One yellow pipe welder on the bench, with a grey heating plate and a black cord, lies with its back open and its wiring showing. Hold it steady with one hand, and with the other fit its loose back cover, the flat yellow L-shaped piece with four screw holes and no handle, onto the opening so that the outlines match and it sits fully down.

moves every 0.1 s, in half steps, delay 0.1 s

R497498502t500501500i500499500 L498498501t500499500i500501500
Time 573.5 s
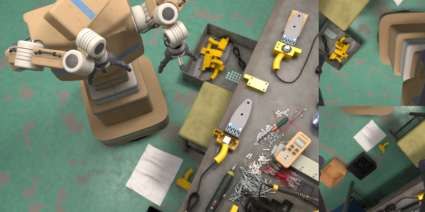C570 R429764371500600500596500529126t500426646i500574647e373725374 L491796394500600500405500470126t500575646i500426647e514723446

Rt500512500i500488500 L500500497499498498500t500488500i500512500
L506504488496494498500
Rt500510499i500490499 L516514471492490496500t500489500i500511500
Rt500507499i500490499 L526522457488484494500t500493500i500511500
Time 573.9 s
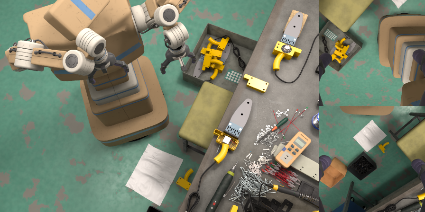C570 R429764371500600500596500529109t500437646i500562647e373725374 L492797392501600498405500468110t500563646i500437647e514723445

Rt500506500i500489500 L536530440483478490500t500494500i500511500
Rt500506500i500488500 L542536428479476488500t500495500i500511500
Rt500506500i500488500 L546538423479474488500t500495500i500511500
Rt500507500i500488500 L548538422478472486500t500493500i500511500
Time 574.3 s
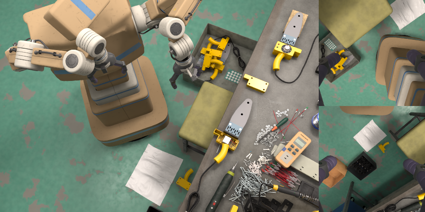C570 R429764371500600500596500529086t500445646i500548647e373725374 L502806376510599486413502451088t500555646i500451647e516725436

Rt500508500i500488500 L550540421478472486500t500492500i500511500
Rt500508500i500488500 L548540422476472487500t500492500i500511500e515534438
Rt500508500i500489500 L548540422476472487500t500492500i500512500e518542436
Rt500508500i500495500 L548540422476472487500t500492500i500505500e509542433
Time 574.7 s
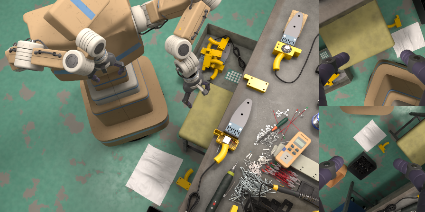C570 R429764371500600500596500529062t500455646i500534647e373725374 L513815359522594476425501434065t500545647i500464647e518731423

Rt500508500i500496500 L547540421477472485500t500492500i500505500e505546431
Rt500511500 L545538422478474486500t500489500i500504500e506556432
Rt500504500i500492499 L545538424478474486500t500497499i500507498e501554436
Rt500514497i500475493 L538532436480478489500t500486497i500524493e494542446
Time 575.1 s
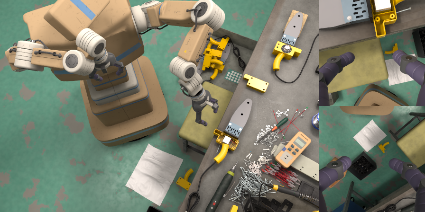C570 R429764371500600500596500529047t500466646i500530647e372725374 L524824342537588468440496420048t500535646i500470647e518741409

Rt500505499i500493499 L529524450484482492500t500494499i500507499e489530456
Rt500502500i500507501 L519514467488488494500t500484496i500517495e494526470
L510506483492494496500t500502501i500488503e500522483
Rt500498501 Le501512492
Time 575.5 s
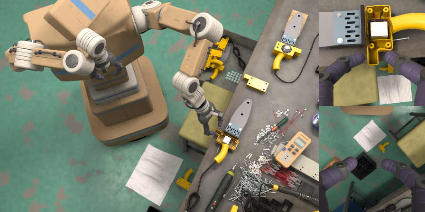C570 R429764371500600500596500529039t500471645i500526646e372725375 L529828334544583465448492415021t500523644i500485643e517746402

L497496500499500498500
Lt500503501i500493501
hold
hold
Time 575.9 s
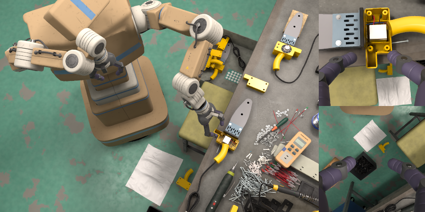C570 R429764371500600500596500529043t500470646i500530646e372724375 L529828334544583465448492415042t500530646i500471646e517746402

hold
R494496502 L497492502
L495492503
R495498503
hold
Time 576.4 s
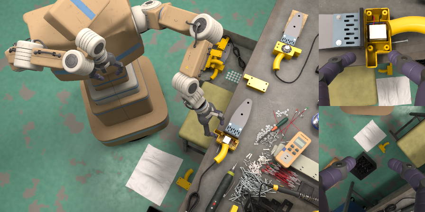C570 R429764371500600500596500529043t500470646i500530646e372724375 L529828334544583465448492415043t500530646i500471646e517746402

R497498502
hold
L497502502
L496510501
L496518501
L494524502e505524489
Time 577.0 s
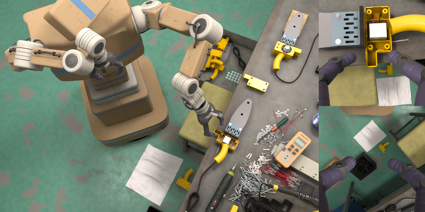C570 R429763371500600500596500529043t500470646i500530646e372724375 L529830334544583465448492415043t500530646i500471646e517747401

L492528503e506528488
L494528502e504526488
L496524501
L497518502
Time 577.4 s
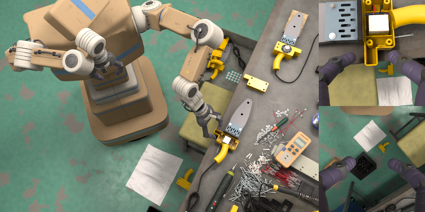C570 R429763371500600500596500529043t500470646i500530646e372724375 L528836334544583465448492415043t500530646i500471646e517752399

L498510501
L498506501
hold
L497498502
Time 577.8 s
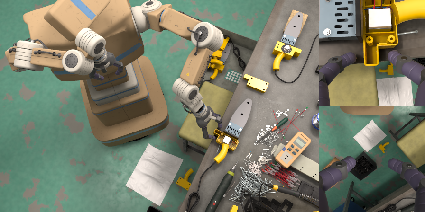C570 R429763371500600500596500529043t500470646i500530646e372724375 L528839334544583465448492415043t500530646i500471646e518753399

hold
hold
Lt500495500i500504500
hold
Lt500495500i500504500
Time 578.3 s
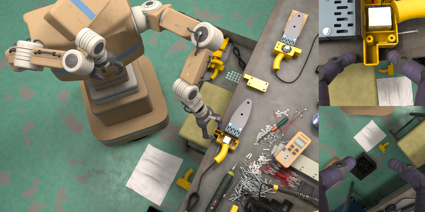C570 R429763371500600500596500529043t500470646i500530646e372724375 L528839334544583465448492415039t500528646i500472646e518753399

Lt500495500i500504500
Lt500495500i500504500
Lt500495500i500504500
Lt500495500i500504500
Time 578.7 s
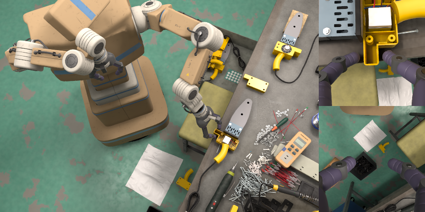C570 R429763371500600500596500529043t500470646i500530646e372724375 L528839334544583465448492415028t500521646i500477646e518753399

Lt500495500i500504500
Lt500495500i500504500
Lt500495500i500504500
Lt500501500i500504500
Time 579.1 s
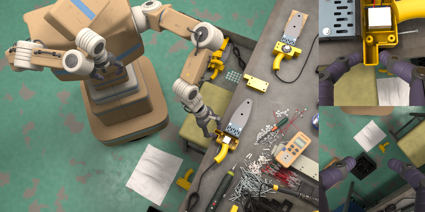C570 R429763371500600500596500529043t500470646i500530646e372724375 L528839334544583465448492415018t500516646i500481646e518753399

Lt500495498i500506498
Lt500482492i500524489
Lt500471484i500538477
Lt500468480i500543471
Lt500469481i500544471
hold
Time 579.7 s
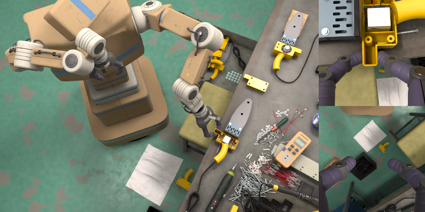C570 R429763371500600500596500529043t500470646i500530646e372724375 L528839334544583465448492415013t500513645i500483645e518753399

hold
R499498506503502498500 L500494500500500503500
R502500510508506497500 L500490500502500506500
R507500517515510497500 L503484500504500509500
R511500522521512495500 L503482500505500514500
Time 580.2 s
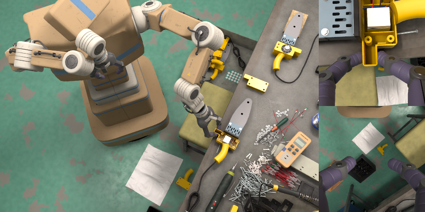C570 R430764373501600504596498526043t500470646i500530646e372725374 L528839334541584466448492415013t500513645i500483645e518753399

R514500527527516493500 L502482499505504514500
R517500532530520494500 L499482496504510512500
R519500531531522493500 L497484492502514510500
R520496528531522493500 L493488490502518506500
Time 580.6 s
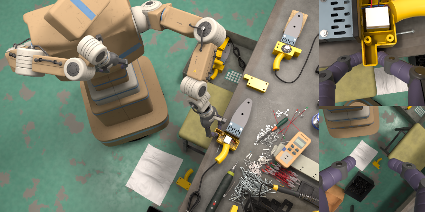C570 R434764379507597524599490512043t500470646i500530646e372727370 L529836333532589468445489417013t500513645i500483645e520752402

R520492525533522494500 L489492488500522503500
R522490524533522494500 L487492485497526500500
R523488523533522494500 L483494480499526498500
R524486520531522495500 L480494475500526500500
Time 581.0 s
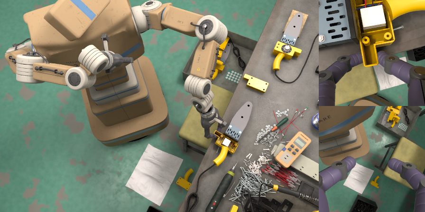C570 R441762385518587546598485490043t500470646i500530646e371730365 L527836330524590463432489428013t500513645i500483645e521752404

R523484515531522495500 L476494470500528500500
R525482514532522497500 L473494468497528500500e495512486
R524482510532522497500 L469496470497526500500
R526480509532522497500 L470496472500526500500
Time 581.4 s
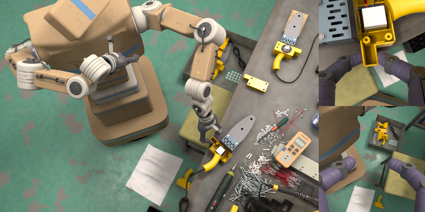C570 R447758388528574561595488471043t500470646i500530646e371733361 L521836323517590459420489441013t500513645i500483645e520753401

R525480504530522498500 L471496479499524498500
R526478502530524498500 L472498485495522496500
R526478499532524500500 L477504492491516494500
R527478496532524500500 L482508498490512493500
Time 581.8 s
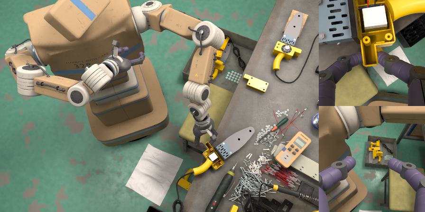C570 R453754388538560570589495455043t500470646i500530646e370735358 L517836319513589456412490453013t500513645i500483645e519753400

R526478492532524500500 L487510502489508491500
R525478487530522501500 L491510504488504489500
R522480487527520500500 L493506505490502493500
R519484489523518501500 L496502505493502497500
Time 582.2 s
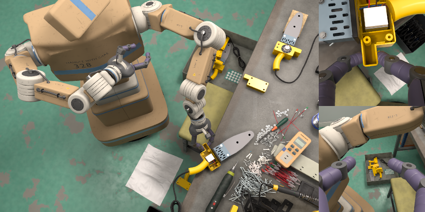C570 R459750386549544575581508442043t500470646i500530646e369738355 L515839319517584448410492457013t500513645i500483645e520755401

R513488494517514500500 L498498504496502498500
R505492497512508499500
R502496499
R498496501
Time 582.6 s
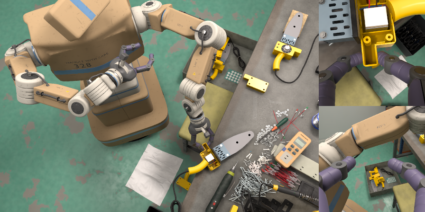C570 R463747384556536575576516436043t500470646i500530646e368739353 L515839319518582446410492457013t500513645i500483645e521755402

hold
L497496502500500500500
hold
hold
R499496498503504500500 Lt500477488i500535481
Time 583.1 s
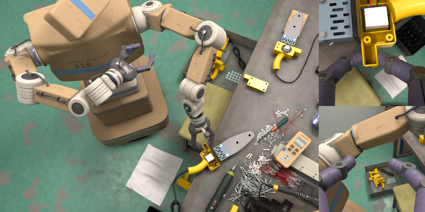C570 R463747384556536575576515436043t500470646i500530646e368739353 L515839319518582446410492457013t500513645i500483645e521755402

R504494495507506500500 Lt500492497i500513496
R509490489514510500500 Lt500501500i500499500
R515486482523514501500 Lt500503500i500497500
R518484477527518503500 Lt500504500i500496500
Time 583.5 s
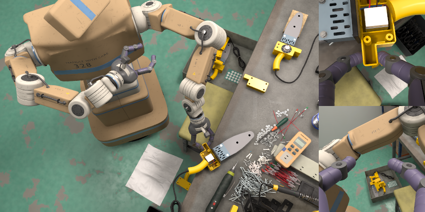C570 R465746382560530574572521433043t500470646i500530646e368740352 L515839319518582446410492457017t500515646i500481646e521755402

R524484471528520502500 L498494501t500515500i500488500
R526484467531522503500 L500482503i500487500
R523486464533522501500 L502472506t500509500i500493500
R521486461533524501500 L509462516499496498500
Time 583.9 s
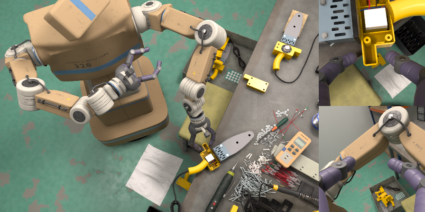C570 R472742374571513569559540430043t500470646i500530646e367744348 L515837319518582446410492458043t500529646i500470646e521753403

R520490456531524503500 L515456528499492498500e510484525
R521494453531522505500 L527456549500488497500e519486538
R520498452531522505500 L539464566500484497500
R517500448530524504500 L547474574499482496500
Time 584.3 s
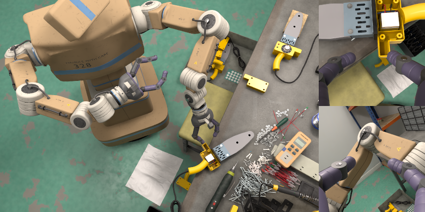C570 R477741363582501558546558433043t500470646i500530646e366748346 L521829329524582447414493450043t500529646i500470646e525750412

R515504445530524504500 L552484584498480494500
R512508445531524505500 L555492588500478493500
R512512445531524505500 L554498587501478494500
R510514441530524504500 L555500588501478494500
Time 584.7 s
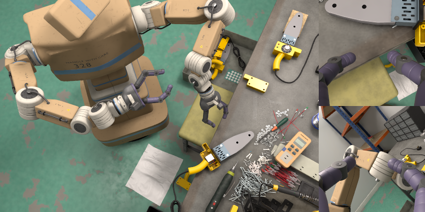C570 R481743352590494544534572440043t500470646i500530646e364750343 L532827345533580450421495439043t500529646i500470646e530749422

R507520441528524505500 L555500588499478496500e526530565
R506524439529524506500 L556500590498478494500
R505528438530526508500 L556500590500478493500e516526567
R501532436530526508500 L557500592500476493500e507516569
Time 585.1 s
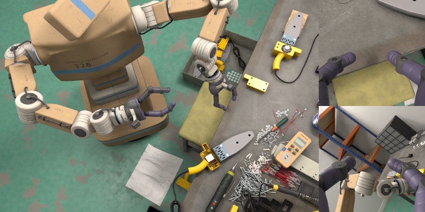C570 R484748337597490523520587454043t500470646i500530646e362755340 L546828366544578456432497427043t500529646i500470646e536757442

R498534438527524508500 L555498588500478493500e504522568
R497530451522520507500 L544498572501482494500e504530554
R495524462516518506500 L536498558500484497500e503534542
R493524466515516504500 L532498553500486497500e500532534
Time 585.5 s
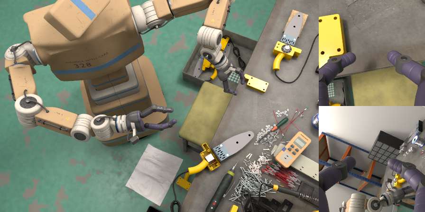C570 R484755325599493507509594468043t500470646i500530646e360757339 L556828381552576462442498418043t500529646i500470646e537765456

R493524466515514504500 L530496550501488494500e499528533
R493526466515514504500 L527498545501490494500e493502532
R489528464516516506500 L526498543500490497500e485464530
R488534462517518507500 L524498544500488497500e482452530
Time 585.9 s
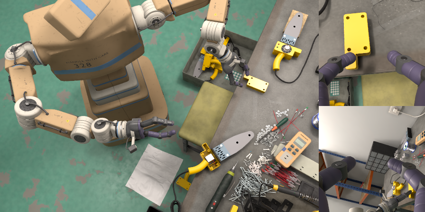C570 R483762316600496495503598479043t500470646i500530646e359760337 L562828391557575466449500414043t500529646i500470646e535764464

R485544454520522508500 L519498538500490497500
R482554447523524508500 L515496528499494498500
R480552451521522509500 L508496514
R480546461517520507500
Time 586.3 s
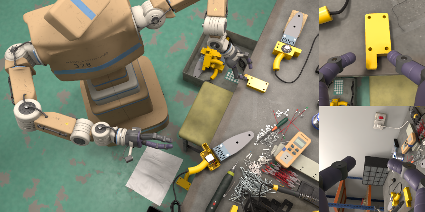C570 R480772306598503481496600493043t500470646i500530646e357762336 L565828396559574468453500412043t500529646i500470646e533758468

R483532473513516505500
R487520482508510504500
hold
R497500500501502502500
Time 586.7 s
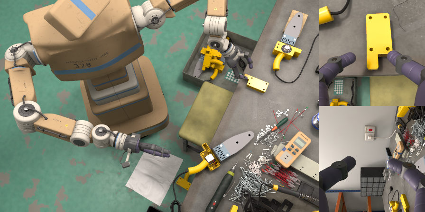C570 R478779300596508472492600502043t500470646i500530646e356764335 L566828396559574468453500412043t500529646i500470646e532758468

hold
R497496502
hold
R497500502 L497496502
R498504501e504514499
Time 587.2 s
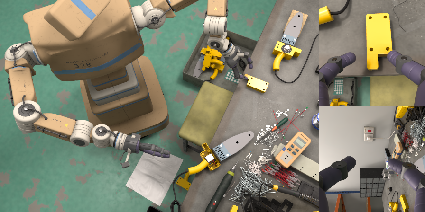C570 R478779300595509472491600502043t500470646i500530646e356764335 L565828396559574468453500412043t500529646i500470646e532758468

R498508501e502524496 Le500510497
R496512501e502530496 Le500512497
R497514502e502530496 Le498512497
R497518502e502532496 L498494501e496512498
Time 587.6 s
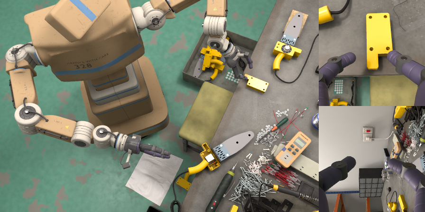C570 R478782300595509472491600502043t500470646i500530646e356769334 L565828396559574469453500412043t500529646i500470646e532759468

R497524502e504536495 L498494501500500500500e494514499
R497526502e503538493 Le493514500
R498528501e503542493 Le493516500
R498530501e503546493 Le493518500
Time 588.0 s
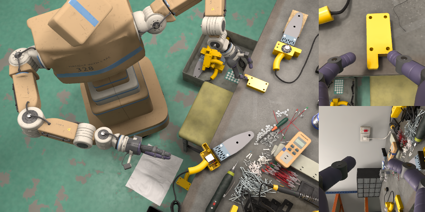C570 R478789300595509472491600502043t500470646i500530646e355777333 L565828396559574469453500412043t500529646i500470646e530762469

R496534501e501546492 Le490518500
R496536501e501550492 Le488520501
R497536502e501552492 Le488520501
R500538503502500499500e504550492 Le488518501
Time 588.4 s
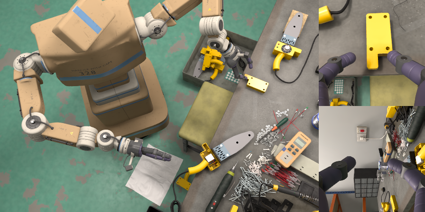C570 R478797300595509472491600502043t500470646i500530646e355787331 L565828396559574469453500412043t500529646i500470646e527765470

R498544501e503552490 Le487520499
R497542502e501554492 Le487522499
R497542502e500554490 Le487522499
R497542502e503554490 Le486522498
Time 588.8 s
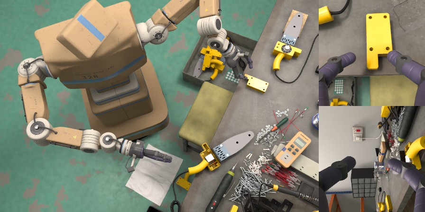C570 R478806300595509472491600503043t500470646i500530646e355795329 L565828396559574469453500412043t500529646i500470646e524769471

R498540501e503554490 Le486524498
R498542501e503554490 Le485524496
R497540502e502552489 Le487524495
R497538502e500552490 Le487524495
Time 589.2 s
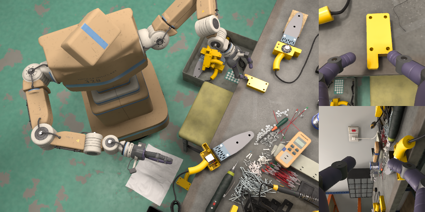C570 R478817300595509472491600503043t500470646i500530646e354809327 L565828396559574469453500412043t500529646i500470646e520775471

R498534501e503550490 Le487524495
R498534501e503550490 Le487524492
R497534502e502550489 Le486524490
R497532502e502548489 Le486524490
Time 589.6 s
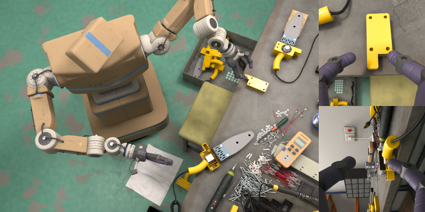C570 R478825300595509472491600503043t500470646i500530646e354820324 L565828396559574469453500412043t500529646i500470646e516780471

R498528501e503546490 Le486524490
R498526501e503542490 Le488522489
R497522502e503536493 L498498501e490516490
R497518502e503532493 Le493512490
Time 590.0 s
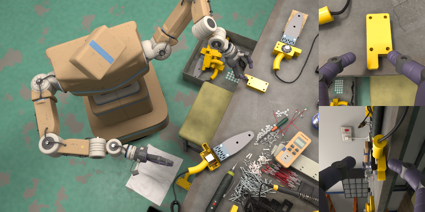C570 R478832300595509472491600503043t500470646i500530646e354828322 L565828396559574469453500412043t500529646i500470646e513785470

R497512502e504528495 Le496510491
R498512501e505524497
R498508501e503520498
Re502516499
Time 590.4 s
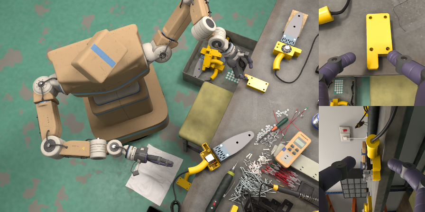C570 R478834300595509472491600503043t500470646i500530646e354833321 L566828396559574469453500412043t500529646i500470646e512787469

R497500502497500500500
hold
R498498501500500500500
R498498501
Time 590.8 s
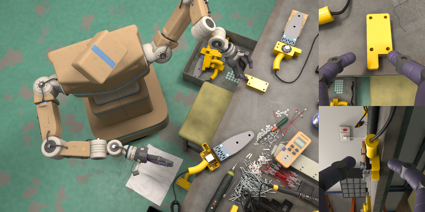C570 R478835300596509472491600502043t500470646i500530646e354834321 L566828396559574469453500412043t500529646i500470646e511787469

hold
L498500501
R506498498 L498504501
R515500494 L498512501e499496496
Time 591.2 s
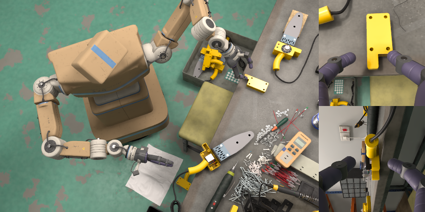C570 R478835300596509472491600502043t500470646i500530646e355834321 L566829396559574469453500412043t500529646i500470646e512788469

R530502491 L498520501e496494498
R542502487 L498526501e503502498
R550502484 L498532501500500500500
R556504482 L498532501
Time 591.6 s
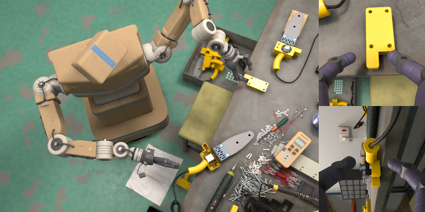C570 R487836297596509472491600502043t500470646i500530646e364834325 L566835396559574469454500411043t500529646i500470646e512788470

R550502484 L497526500
R541500488 L497518500
R531500493 L498510501
R521500495 L498504501
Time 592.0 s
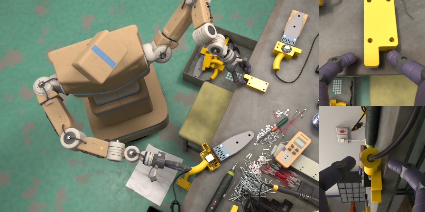C570 R497837294596509472491600502043t500470646i500530646e376833331 L566840396559574469454500411043t500529646i500470646e514791470

R512498496 L497500502
R506496498
R501496502 L498498501
hold
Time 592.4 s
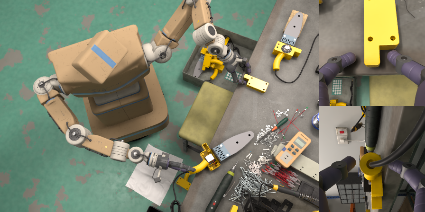C570 R500837293596509472491600502043t500470646i500530646e380833333 L566840396559574469454500411043t500529646i500470646e514791470

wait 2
Rt500505500i500496500 Lt500496500i500504500
hold
Ri500496500 Lt500496500
Rt500504500i500496500 Lt500496500i500504500
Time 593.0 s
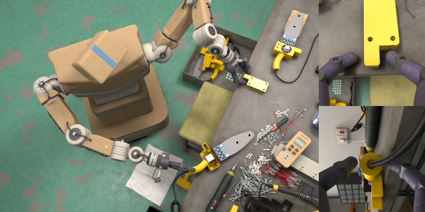C570 R500837293596509472491600502036t500474646i500527646e380833333 L566841396559574469454500411036t500526646i500473646e514791470

Rt500504500i500496500 Lt500496500
Rt500504500i500496500 Lt500496500i500504500
Rt500504500i500496500 Lt500496500i500503500
Rt500504500i500496500 Lt500496501i500503501
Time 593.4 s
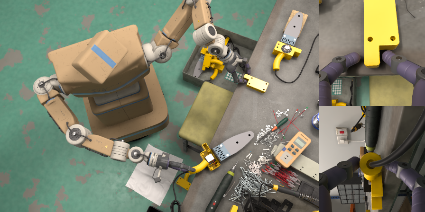C570 R500837293596509472491600502027t500478646i500522646e380833333 L566841396559574469454500411028t500521646i500477646e514791470

Rt500499500i500496500 Lt500496501i500504501
Ri500496501 Lt500495500
Ri500496501 Lt500494500i500505500
Ri500495500 Lt500494500i500506500
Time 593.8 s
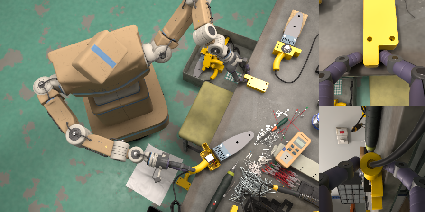C570 R500837293596509472491600502024t500478646i500519646e380833333 L566841396559574469454500411020t500517647i500480647e514791470

Rt500513496i500483493 Lt500494498i500509497
Rt500525489i500467481 Lt500482491i500527487
Rt500533482i500456469 Lt500472483i500541475
Rt500531483i500457470 Lt500478488i500533482
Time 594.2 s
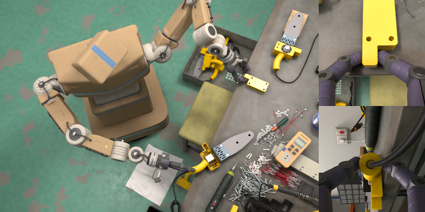C570 R500837293596509472491600502019t500480645i500516646e380833333 L566841396559574469454500411014t500513646i500483647e514791470

Rt500532483i500456470 Lt500485492i500525488
Lt500487494i500523490
hold
Li500522490
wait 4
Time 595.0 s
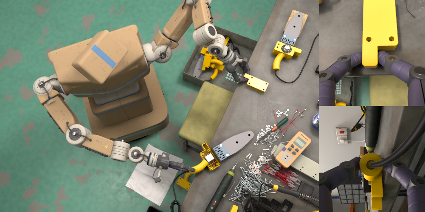C570 R500837293596509472491600502018t500481645i500516646e380833333 L566841396559574469454500411014t500514646i500483646e514791470

R496496501
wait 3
L497490502
L496482501
L495470496
L491460491500502500500
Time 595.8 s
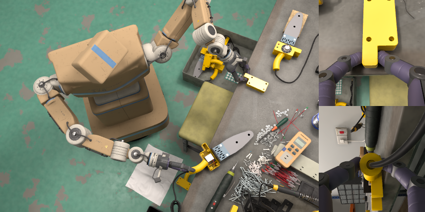C570 R500837293596509472491600502018t500481645i500516646e380833333 L566839396559574469454500411014t500514646i500483646e513790470

L485450482500504500500
L478442472497506500500
L467444457497510500500
L461452444497514500500
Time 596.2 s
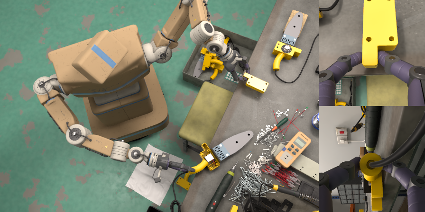C570 R500837293596509472491600502018t500481645i500516646e380833333 L562828391558574467451500413014t500514646i500483646e509783466

L454466435497514500500
L449480428496516501500e506484457
L445488422496518501500t500484492i500525488e518492453
L442496418496518501500t500481490i500529485e517492448
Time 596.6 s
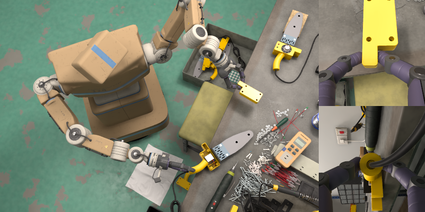C570 R500837293596509472491600502018t500481645i500516646e380833333 L554823378555573460443498418014t500514646i500483646e508779459

L441496417494518499500t500478488i500533481e517492444
L442496418494520499500t500475486i500537478e516494442
L442496418496520501500t500472484i500541474e516496440
L440498418496520501500t500470481i500544470e516500432
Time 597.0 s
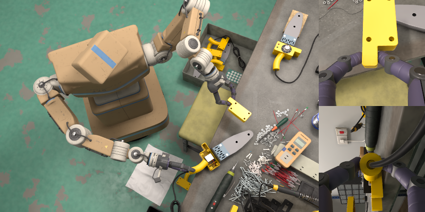C570 R500837293595509472491600502018t500481645i500516646e380833333 L540822357548572450431496428013t500513645i500483646e511776444

L442498418493518500500e512502433
L442496418493518500500t500470482e508502431
L447498425494518499500t500473485i500541475e504502433
L449502428496518501500t500471482i500544470e504506433
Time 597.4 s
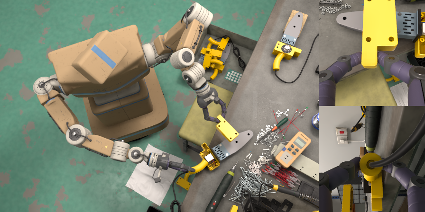C570 R500837293596509472491600502018t500481645i500516646e380833333 L528822339541570442422494438013t500512645i500483646e512776431

L454504435496516501500e503512439
L458506444496512501500t500473484i500542473e504514443
L466506455496510498500t500475486i500538477e507516451
L474504467497508500500t500481491i500531484e505512462
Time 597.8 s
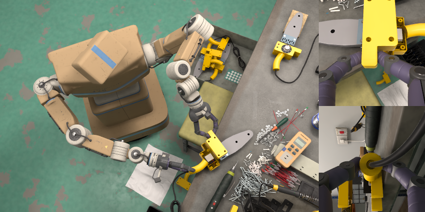C570 R500837293596509472491600502018t500481645i500516646e380833333 L518824325535569437416492446013t500513645i500483646e512778419

L481504477497506500500t500487495i500522490
L487500485497504500500
L493498493t500486494
L496496498500502500500
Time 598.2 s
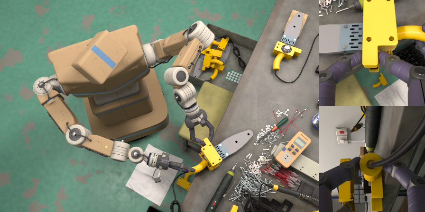C570 R500837293596509472491600502018t500481645i500516646e380833333 L515825320532568434414492449014t500514646i500483646e512779416

hold
hold
L497504502500498503500
L496510501501496504500
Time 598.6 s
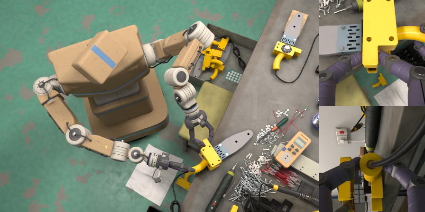C570 R500837293596509472491600502018t500481645i500516646e380833333 L515826320532568434414492450014t500514646i500483646e512779416

L494510499502496506500
L494510499503496505500e503510480
L494512499
L496512501501498502500
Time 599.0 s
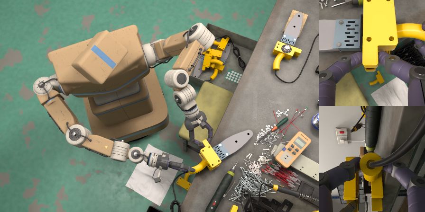C570 R500837293596509472491600502018t500481645i500516646e380833333 L514828320531570436416489447014t500514646i500483646e513780414

hold
L497500502
hold
hold
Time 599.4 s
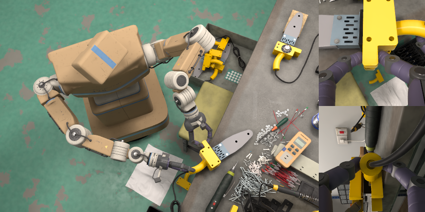C570 R500837293596509472491600502018t500481645i500516646e380833333 L514830320531571437416489447014t500514646i500483646e513780413

L498498501
L497500500500498500500
L500500500
L501498502
L501498504
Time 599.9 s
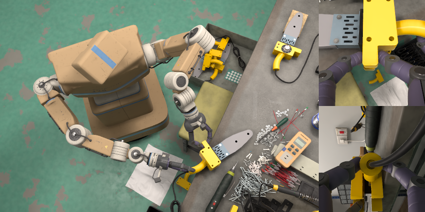C570 R500837293596509472491600502018t500481645i500516646e380833333 L514831319531571437417489446014t500514646i500483646e513780413

hold
L500496503
hold
L498500501500500497500
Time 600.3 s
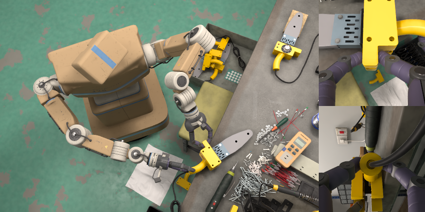C570 R500837293596509472491600502018t500481645i500516646e380833333 L515831320531571437417489446014t500514646i500483646e513781413

R497496502502500499500 L498502501
L498504501502500496500e503508483
L497504502502500496500e503510480
L497504502e503508483
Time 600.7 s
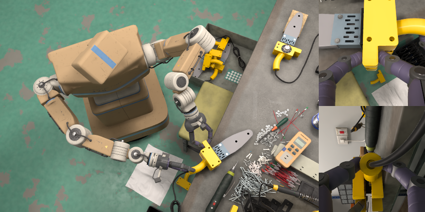C570 R500837293596509472491600502018t500481645i500516646e380833334 L515832320533571438416491446014t500514646i500483646e513781412

L496506501
L497504500
L498504501
hold
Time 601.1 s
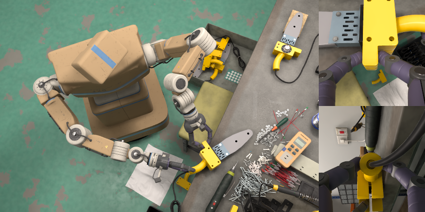C570 R500837293596509472491600502018t500481645i500516646e380833334 L514834319533571438416492446014t500514646i500483646e514782411

L497500502
L498498501
L499496498
L499496498
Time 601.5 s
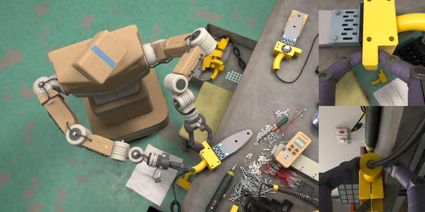C570 R500837293596509472491600502018t500481645i500516646e380833334 L514835319533571438416492446014t500514646i500483646e514782411

L499496498
R495496503 Lt500482491i500526487
Lt500479489i500531484
Lt500476487i500535480
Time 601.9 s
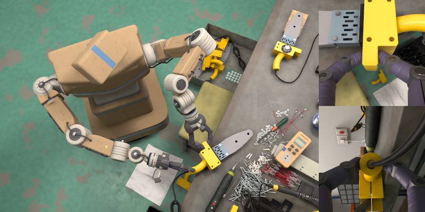C570 R500837293596509472491600502018t500481645i500516646e380833334 L514835319533571438416492446014t500513646i500483646e514782411

Lt500473485i500539476
Lt500478489i500532483
Lt500493497i500512496
Lt500501500i500499500
Lt500503500i500497500
Lt500505500i500495500
L498498501t500509500i500494500
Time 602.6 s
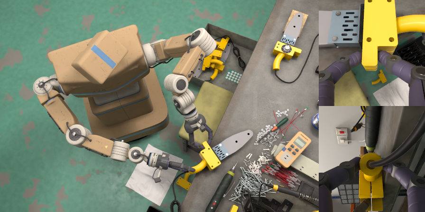C570 R500837293596509472491600502018t500481645i500516646e380833334 L515834319533571438416492446019t500516646i500480646e514782411

Li500496500
Lt500504500i500499500
hold
hold
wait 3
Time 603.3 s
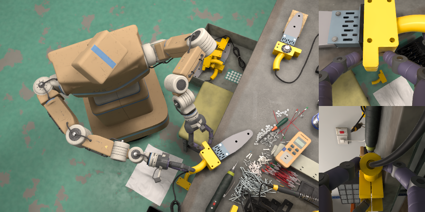C570 R500837293596509472491600502018t500481645i500516646e380833333 L515835319533571438416492446030t500523646i500477646e514782411

L497490502
L497482502
L497472502e497502492
L498468504e499504491
L498472501e499506488
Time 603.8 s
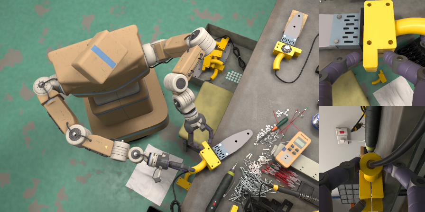C570 R500837293596509472491600502018t500481645i500516646e380833333 L514831319533571438416492446030t500523646i500477646e514782411

L500476497e500506486
L505482487499504498500e502508486
L509488479498510497500e506510488
L515494470498514497500e510514486
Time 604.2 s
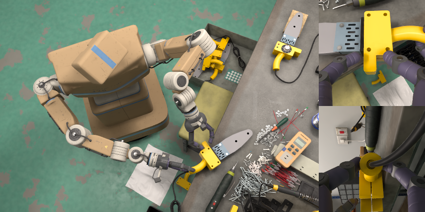C570 R500837293596509472491600502018t500481645i500516646e380833333 L515827317532571437415492448030t500523646i500477646e514783409

L518496463496514498500e513518484
L516500464497514500500
L512504469497514500500
L509504479496510498500
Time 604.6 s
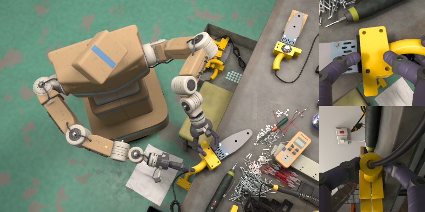C570 R500837293596509472491600502018t500481645i500516646e379833333 L519827309526570433410492457030t500523646i500477646e517786407

L505502489
L500500497500502500500
L497498500500502500500
hold
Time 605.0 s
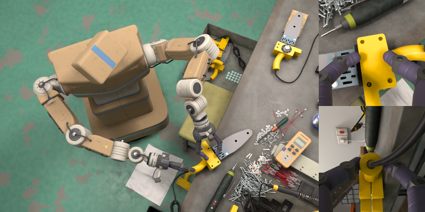C570 R500837293596509472491600502018t500481645i500516646e379833333 L521828307524569432408493460030t500523646i500477646e517787406

hold
Lt500496500i500505500
hold
Lt500496500
Lt500496500i500505500
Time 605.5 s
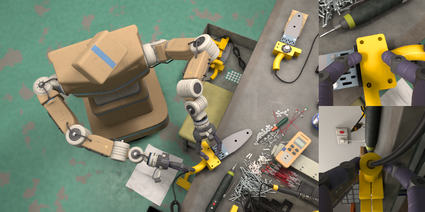C570 R500837293596509472491600502018t500481645i500516646e379833333 L520828307524569431408492461023t500520646i500481646e517787406

Lt500496500i500505500
Lt500496500
Lt500496500i500505500
Lt500496500i500505500
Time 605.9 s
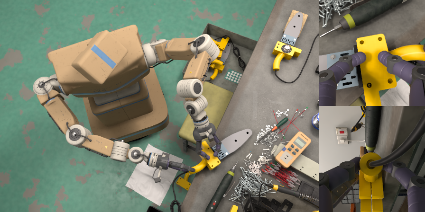C570 R500837293596509472491600502018t500481645i500516646e379833333 L520828307524569431408492461013t500515646i500485646e517787406

Lt500496500i500505500
Lt500496500i500505500
Lt500496500i500505500
Lt500496500i500505500
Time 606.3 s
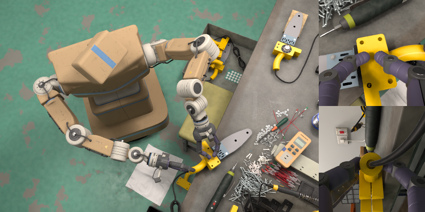C570 R500837293596509472491600502018t500481645i500516646e379833333 L520828307524569431408492461004t500511646i500490647e517787406

L498502501t500496500i500504500
L498508501t500498501i500501500
L497510502t500492497i500513494
L497512502t500489495i500518491
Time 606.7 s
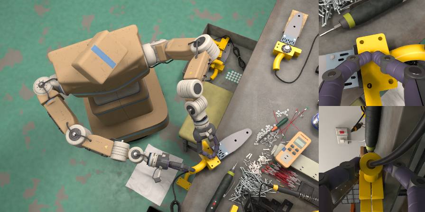C570 R500837293596509472491600502018t500481645i500516646e380833333 L520829307524568431408492461000t500507646i500493647e518788407

L498516501t500478487i500533478
Ri500457471 Lt500470479i500544464
hold
hold
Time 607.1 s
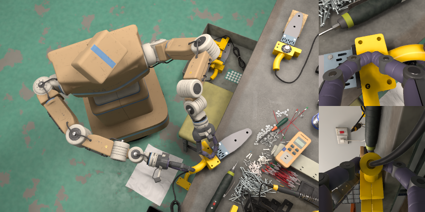C570 R500837293596509472491600502018t500481645i500516646e380833334 L520830306524568430408492461000t500505645i500496646e518788407

L500496503502500499500
L501494502503500500500
L498484501
L497474502t500476484i500537472
L497470502t500477485i500536474
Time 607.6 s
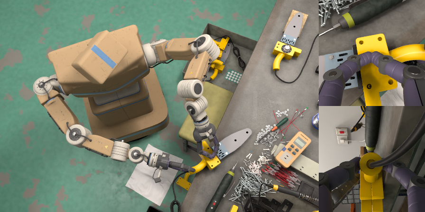C570 R500837293596509472491600502018t500481645i500516646e380833333 L520828306523569431408492461000t500505645i500496646e517787407

L498476501t500474483i500540470
L497486502t500471480i500543465
hold
hold
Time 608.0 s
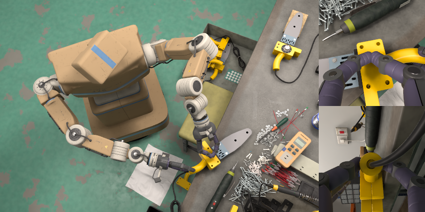C570 R500837293596509472491600502018t500481645i500516646e380833333 L520825307523569431408492461000t500505645i500495646e516785407

L498496501t500472480i500542465
Rt500524489i500465480 Lt500475482i500539469
Rt500509497i500487495 L496498505500498500500t500486489i500526481
Rt500499500i500501500 L494498509502496499500t500509498i500498496
Rt500497500i500503500 L492498516503496500500t500525501i500475501
Rt500495500i500504500 L486500522504494502500t500525502i500472503
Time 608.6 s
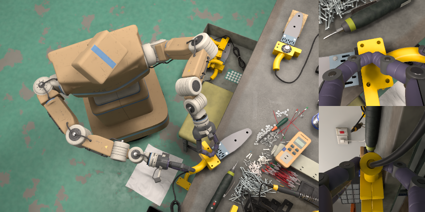C570 R500837293596509472492600502022t500480645i500518647e379833333 L520825308525569432409493459000t500510643i500495643e515785407

Rt500488500i500512499 L485502528504490502500t500517502i500477503
Rt500491501i500512500 L482502530504490502500i500490501
Rt500495501i500508500 L483502532504490502500t500500501i500497500
L483502532504490502500i500501500
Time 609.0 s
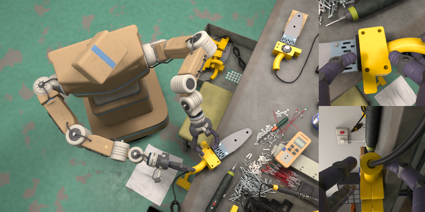C570 R500837293596509472492600503043t500469646i500529646e379833333 L517826313528571435412492453045t500531645i500470647e514783409

R495496503 L484504529507490503500t500499500i500501500e497500492
R492496503 L486502525506492501500t500499500e499504488
R485496503 L490502517503494500500t500499500
R476496507 L492500513501496502500
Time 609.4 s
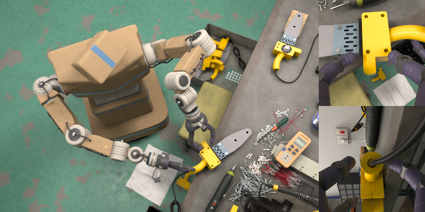C570 R499837293596509472492600503044t500469646i500530646e378833332 L514827319531573440415492447043t500530646i500471647e514783409

R463494514 Lt500499500i500501500
R450492516 Lt500499500
R438490519
R427490522
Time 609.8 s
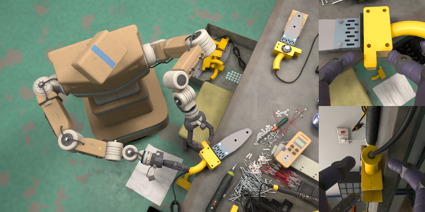C570 R491836296595509471492600503044t500469646i500530646e366834325 L514827320531574440416492446041t500529646i500471647e514782409

R426490523
R433492520
R450494516
R466494511
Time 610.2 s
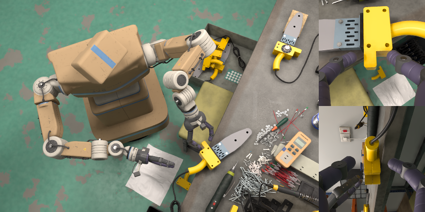C570 R477834299595509471492600503044t500469646i500530646e354834321 L514827320531574440416492446041t500529646i500471647e514782409

R483496507
hold
hold
hold
hold
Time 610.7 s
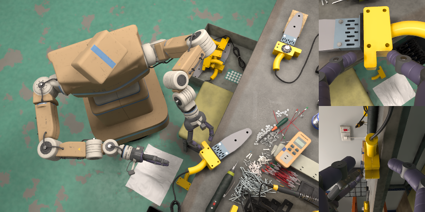C570 R473834301596509472492600503044t500469646i500530646e350834320 L514827320531574440416492446041t500529646i500472647e514782409

R498496501
R500496500
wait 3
L498504501
L498512501
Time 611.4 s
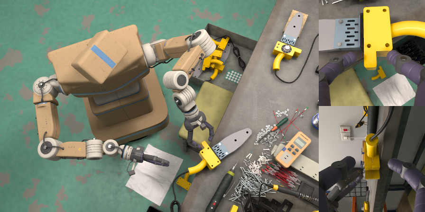C570 R473834301596509472492600503044t500469646i500530646e350834320 L514827320531574440416492446041t500529646i500472647e514783409

L498522501e499502496
L497528502
L497530502500498500500
L498532501
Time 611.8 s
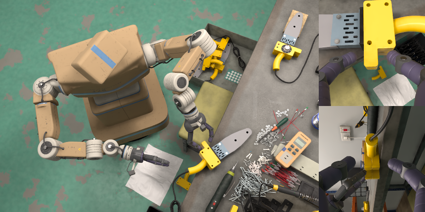C570 R473834301596509472492600503044t500469646i500530646e350834320 L514833320531574440416492446041t500529646i500472647e515784409

L498528501
L497520502
L497510502
L497506502
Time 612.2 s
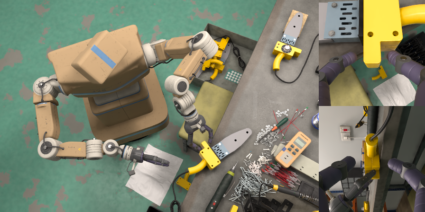C570 R474834301596509472492600503044t500469646i500530646e350834320 L514839320532574441417492445041t500529646i500472647e516785408

hold
hold
hold
L498496501t500495500i500506500
hold
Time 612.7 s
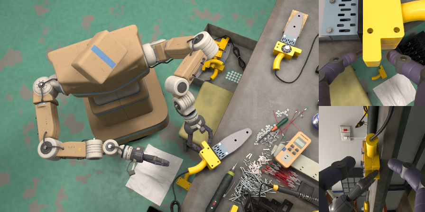C570 R473834301596509472492600503044t500469646i500530646e350834320 L514840320532574441417492445039t500528646i500473647e517785408

Lt500495500i500506500
Lt500495500i500506500
Lt500496500i500506500
Lt500496500i500506500
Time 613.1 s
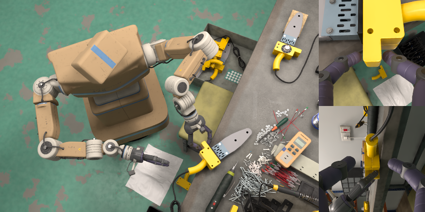C570 R473834301596509472492600503044t500469646i500530646e350834320 L514840320532574441417492445024t500521646i500480647e517785408

Lt500496500i500506500
Lt500496500i500506499
Lt500501500i500506500
Lt500494498i500510496
Lt500481491i500528485
Lt500470484i500541472
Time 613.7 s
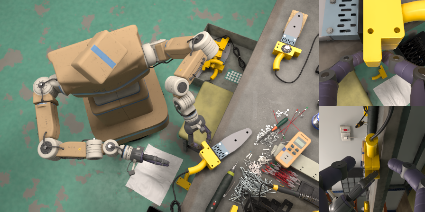C570 R474834301596509472492600503044t500469646i500530646e350834320 L514840320532574441417492445016t500518646i500486647e517785408

Lt500468482i500543469
Li500543469
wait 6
L497492502501500502500
L498488501505500504500
L502484499509500509500
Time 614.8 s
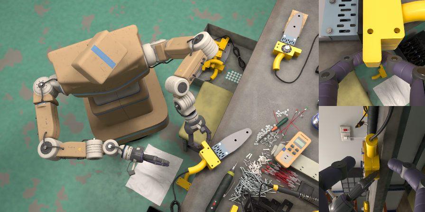C570 R474834301596509472492600503044t500469646i500530646e350834320 L514839320531576442417492445013t500516645i500487646e516785408

L504480499510500510500
L513480501510496510500e495506482
L519482506510490510500e498512477
L526486513507484507500
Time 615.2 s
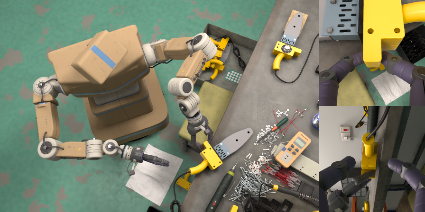C570 R473834301596509472492600503044t500469646i500530646e350834320 L517836320526582449419489442013t500516645i500487646e515786406

L529490521502480503500
L531492530500478500500
L529494534500476500500e495488513
L527494538500474500500e490484514
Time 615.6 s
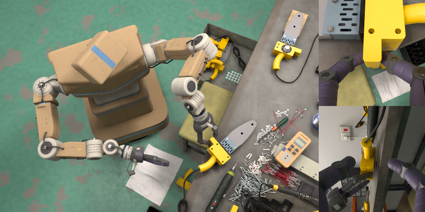C570 R474834301596509472492600503044t500469646i500530646e350834320 L523836324531583454427489432013t500516645i500487646e515785407

L522494538500474500500e491486511
L517498535499476498500e495492506
L512500531498478494500
L507506524496482491500
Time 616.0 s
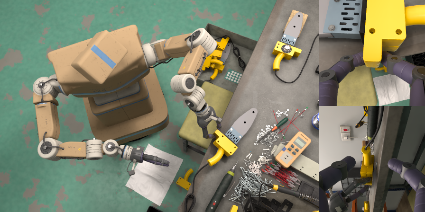C570 R474834301596509472492600503044t500469646i500530646e350834320 L528836332540582460442489420013t500516645i500487646e514782411

L503508518496488488500
L498510511495494486500
L493510507495496486500
L493506505495498489500
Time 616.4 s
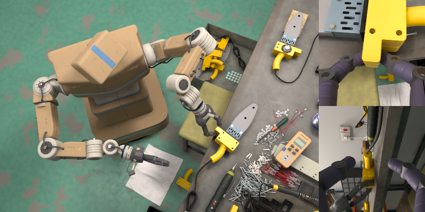C570 R474834301596509472492600503044t500469646i500530646e350834320 L529839334549577459445491417013t500516645i500486646e514782411

L495502503
L497498502499500498500
hold
hold
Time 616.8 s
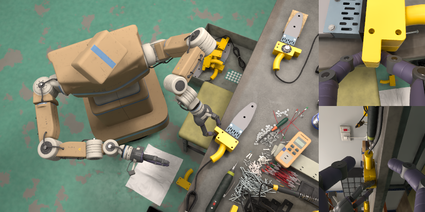C570 R474834301596509472492600503044t500469646i500530646e350834320 L528840335552574458444492417013t500516645i500486646e514782411

hold
hold
L498498501
hold
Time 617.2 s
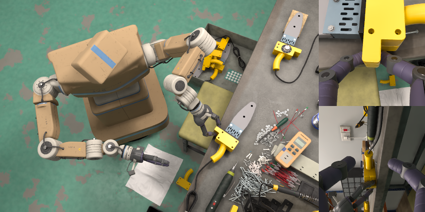C570 R473834301596509472492600503044t500469646i500530646e350834320 L528840335552574458444492417013t500516645i500486646e514782411

hold
L498498501t500477488i500536478
Lt500492497i500514495
Lt500501500i500499500
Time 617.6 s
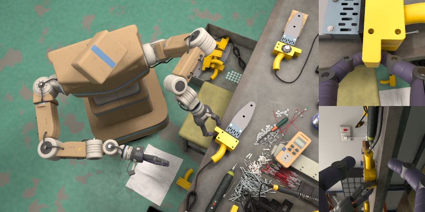C570 R473834301596509472492600503044t500469646i500530646e350834320 L528840335552574458444492417014t500516645i500486646e514782411

Lt500503500i500497500
Lt500504500i500495500
Lt500514500i500485499
Lt500513501
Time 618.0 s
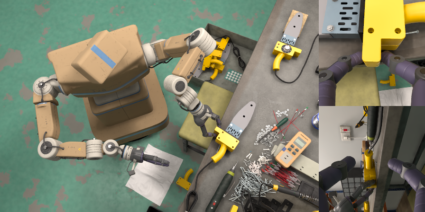C570 R474834301596509472492600503044t500469646i500530646e350834320 L528840335552574458445492417027t500523645i500480647e514782411

Lt500507501i500491500
hold
hold
Lt500499500
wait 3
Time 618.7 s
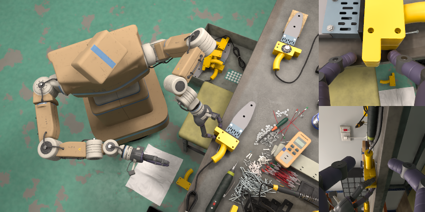C570 R473834301596509472492600503044t500469646i500530646e350834320 L528840335552574458445492417042t500530646i500471646e514782411

hold
L493496505
L487494509499502498500
L477490519499508498500e496490515
L468486527500514500500e494482533
L458480537500520500500e490478551
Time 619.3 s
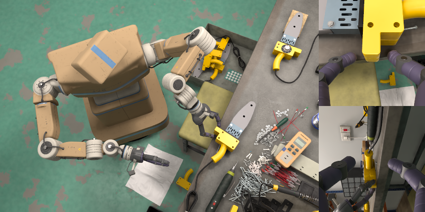C570 R474834301596509472492600503044t500469646i500530646e350834320 L525839337551574456441492419042t500530646i500471647e513779415

L452474539500526500500e491478563
L453472538501528502500e493484563
L458474534501526502500
L468480527501520502500
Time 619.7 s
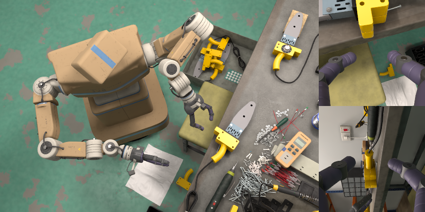C570 R473834301596509472492600503044t500469646i500530646e350834320 L515835345542574447427492432042t500530646i500471647e512776429

L478486518500514500500
L489492508
hold
L497496502
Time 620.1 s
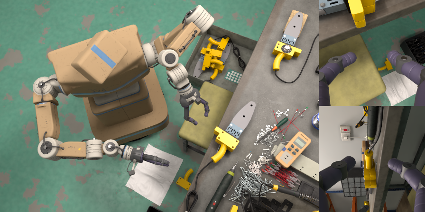C570 R474834301596509472492600503044t500469646i500530646e350834320 L512833348537574444422492438042t500530646i500471647e513777433

hold
hold
hold
hold
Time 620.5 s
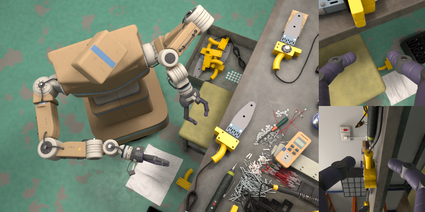C570 R474834301596509472492600503044t500469646i500530646e350834320 L512833348537574444422492438042t500530646i500471647e513777433

hold
hold
hold
hold
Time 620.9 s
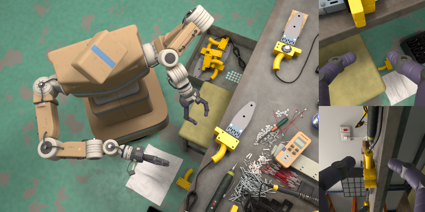C570 R474834301596509472492600503044t500469646i500530646e350834320 L512833348537574444422492438042t500530646i500471647e513777433

done
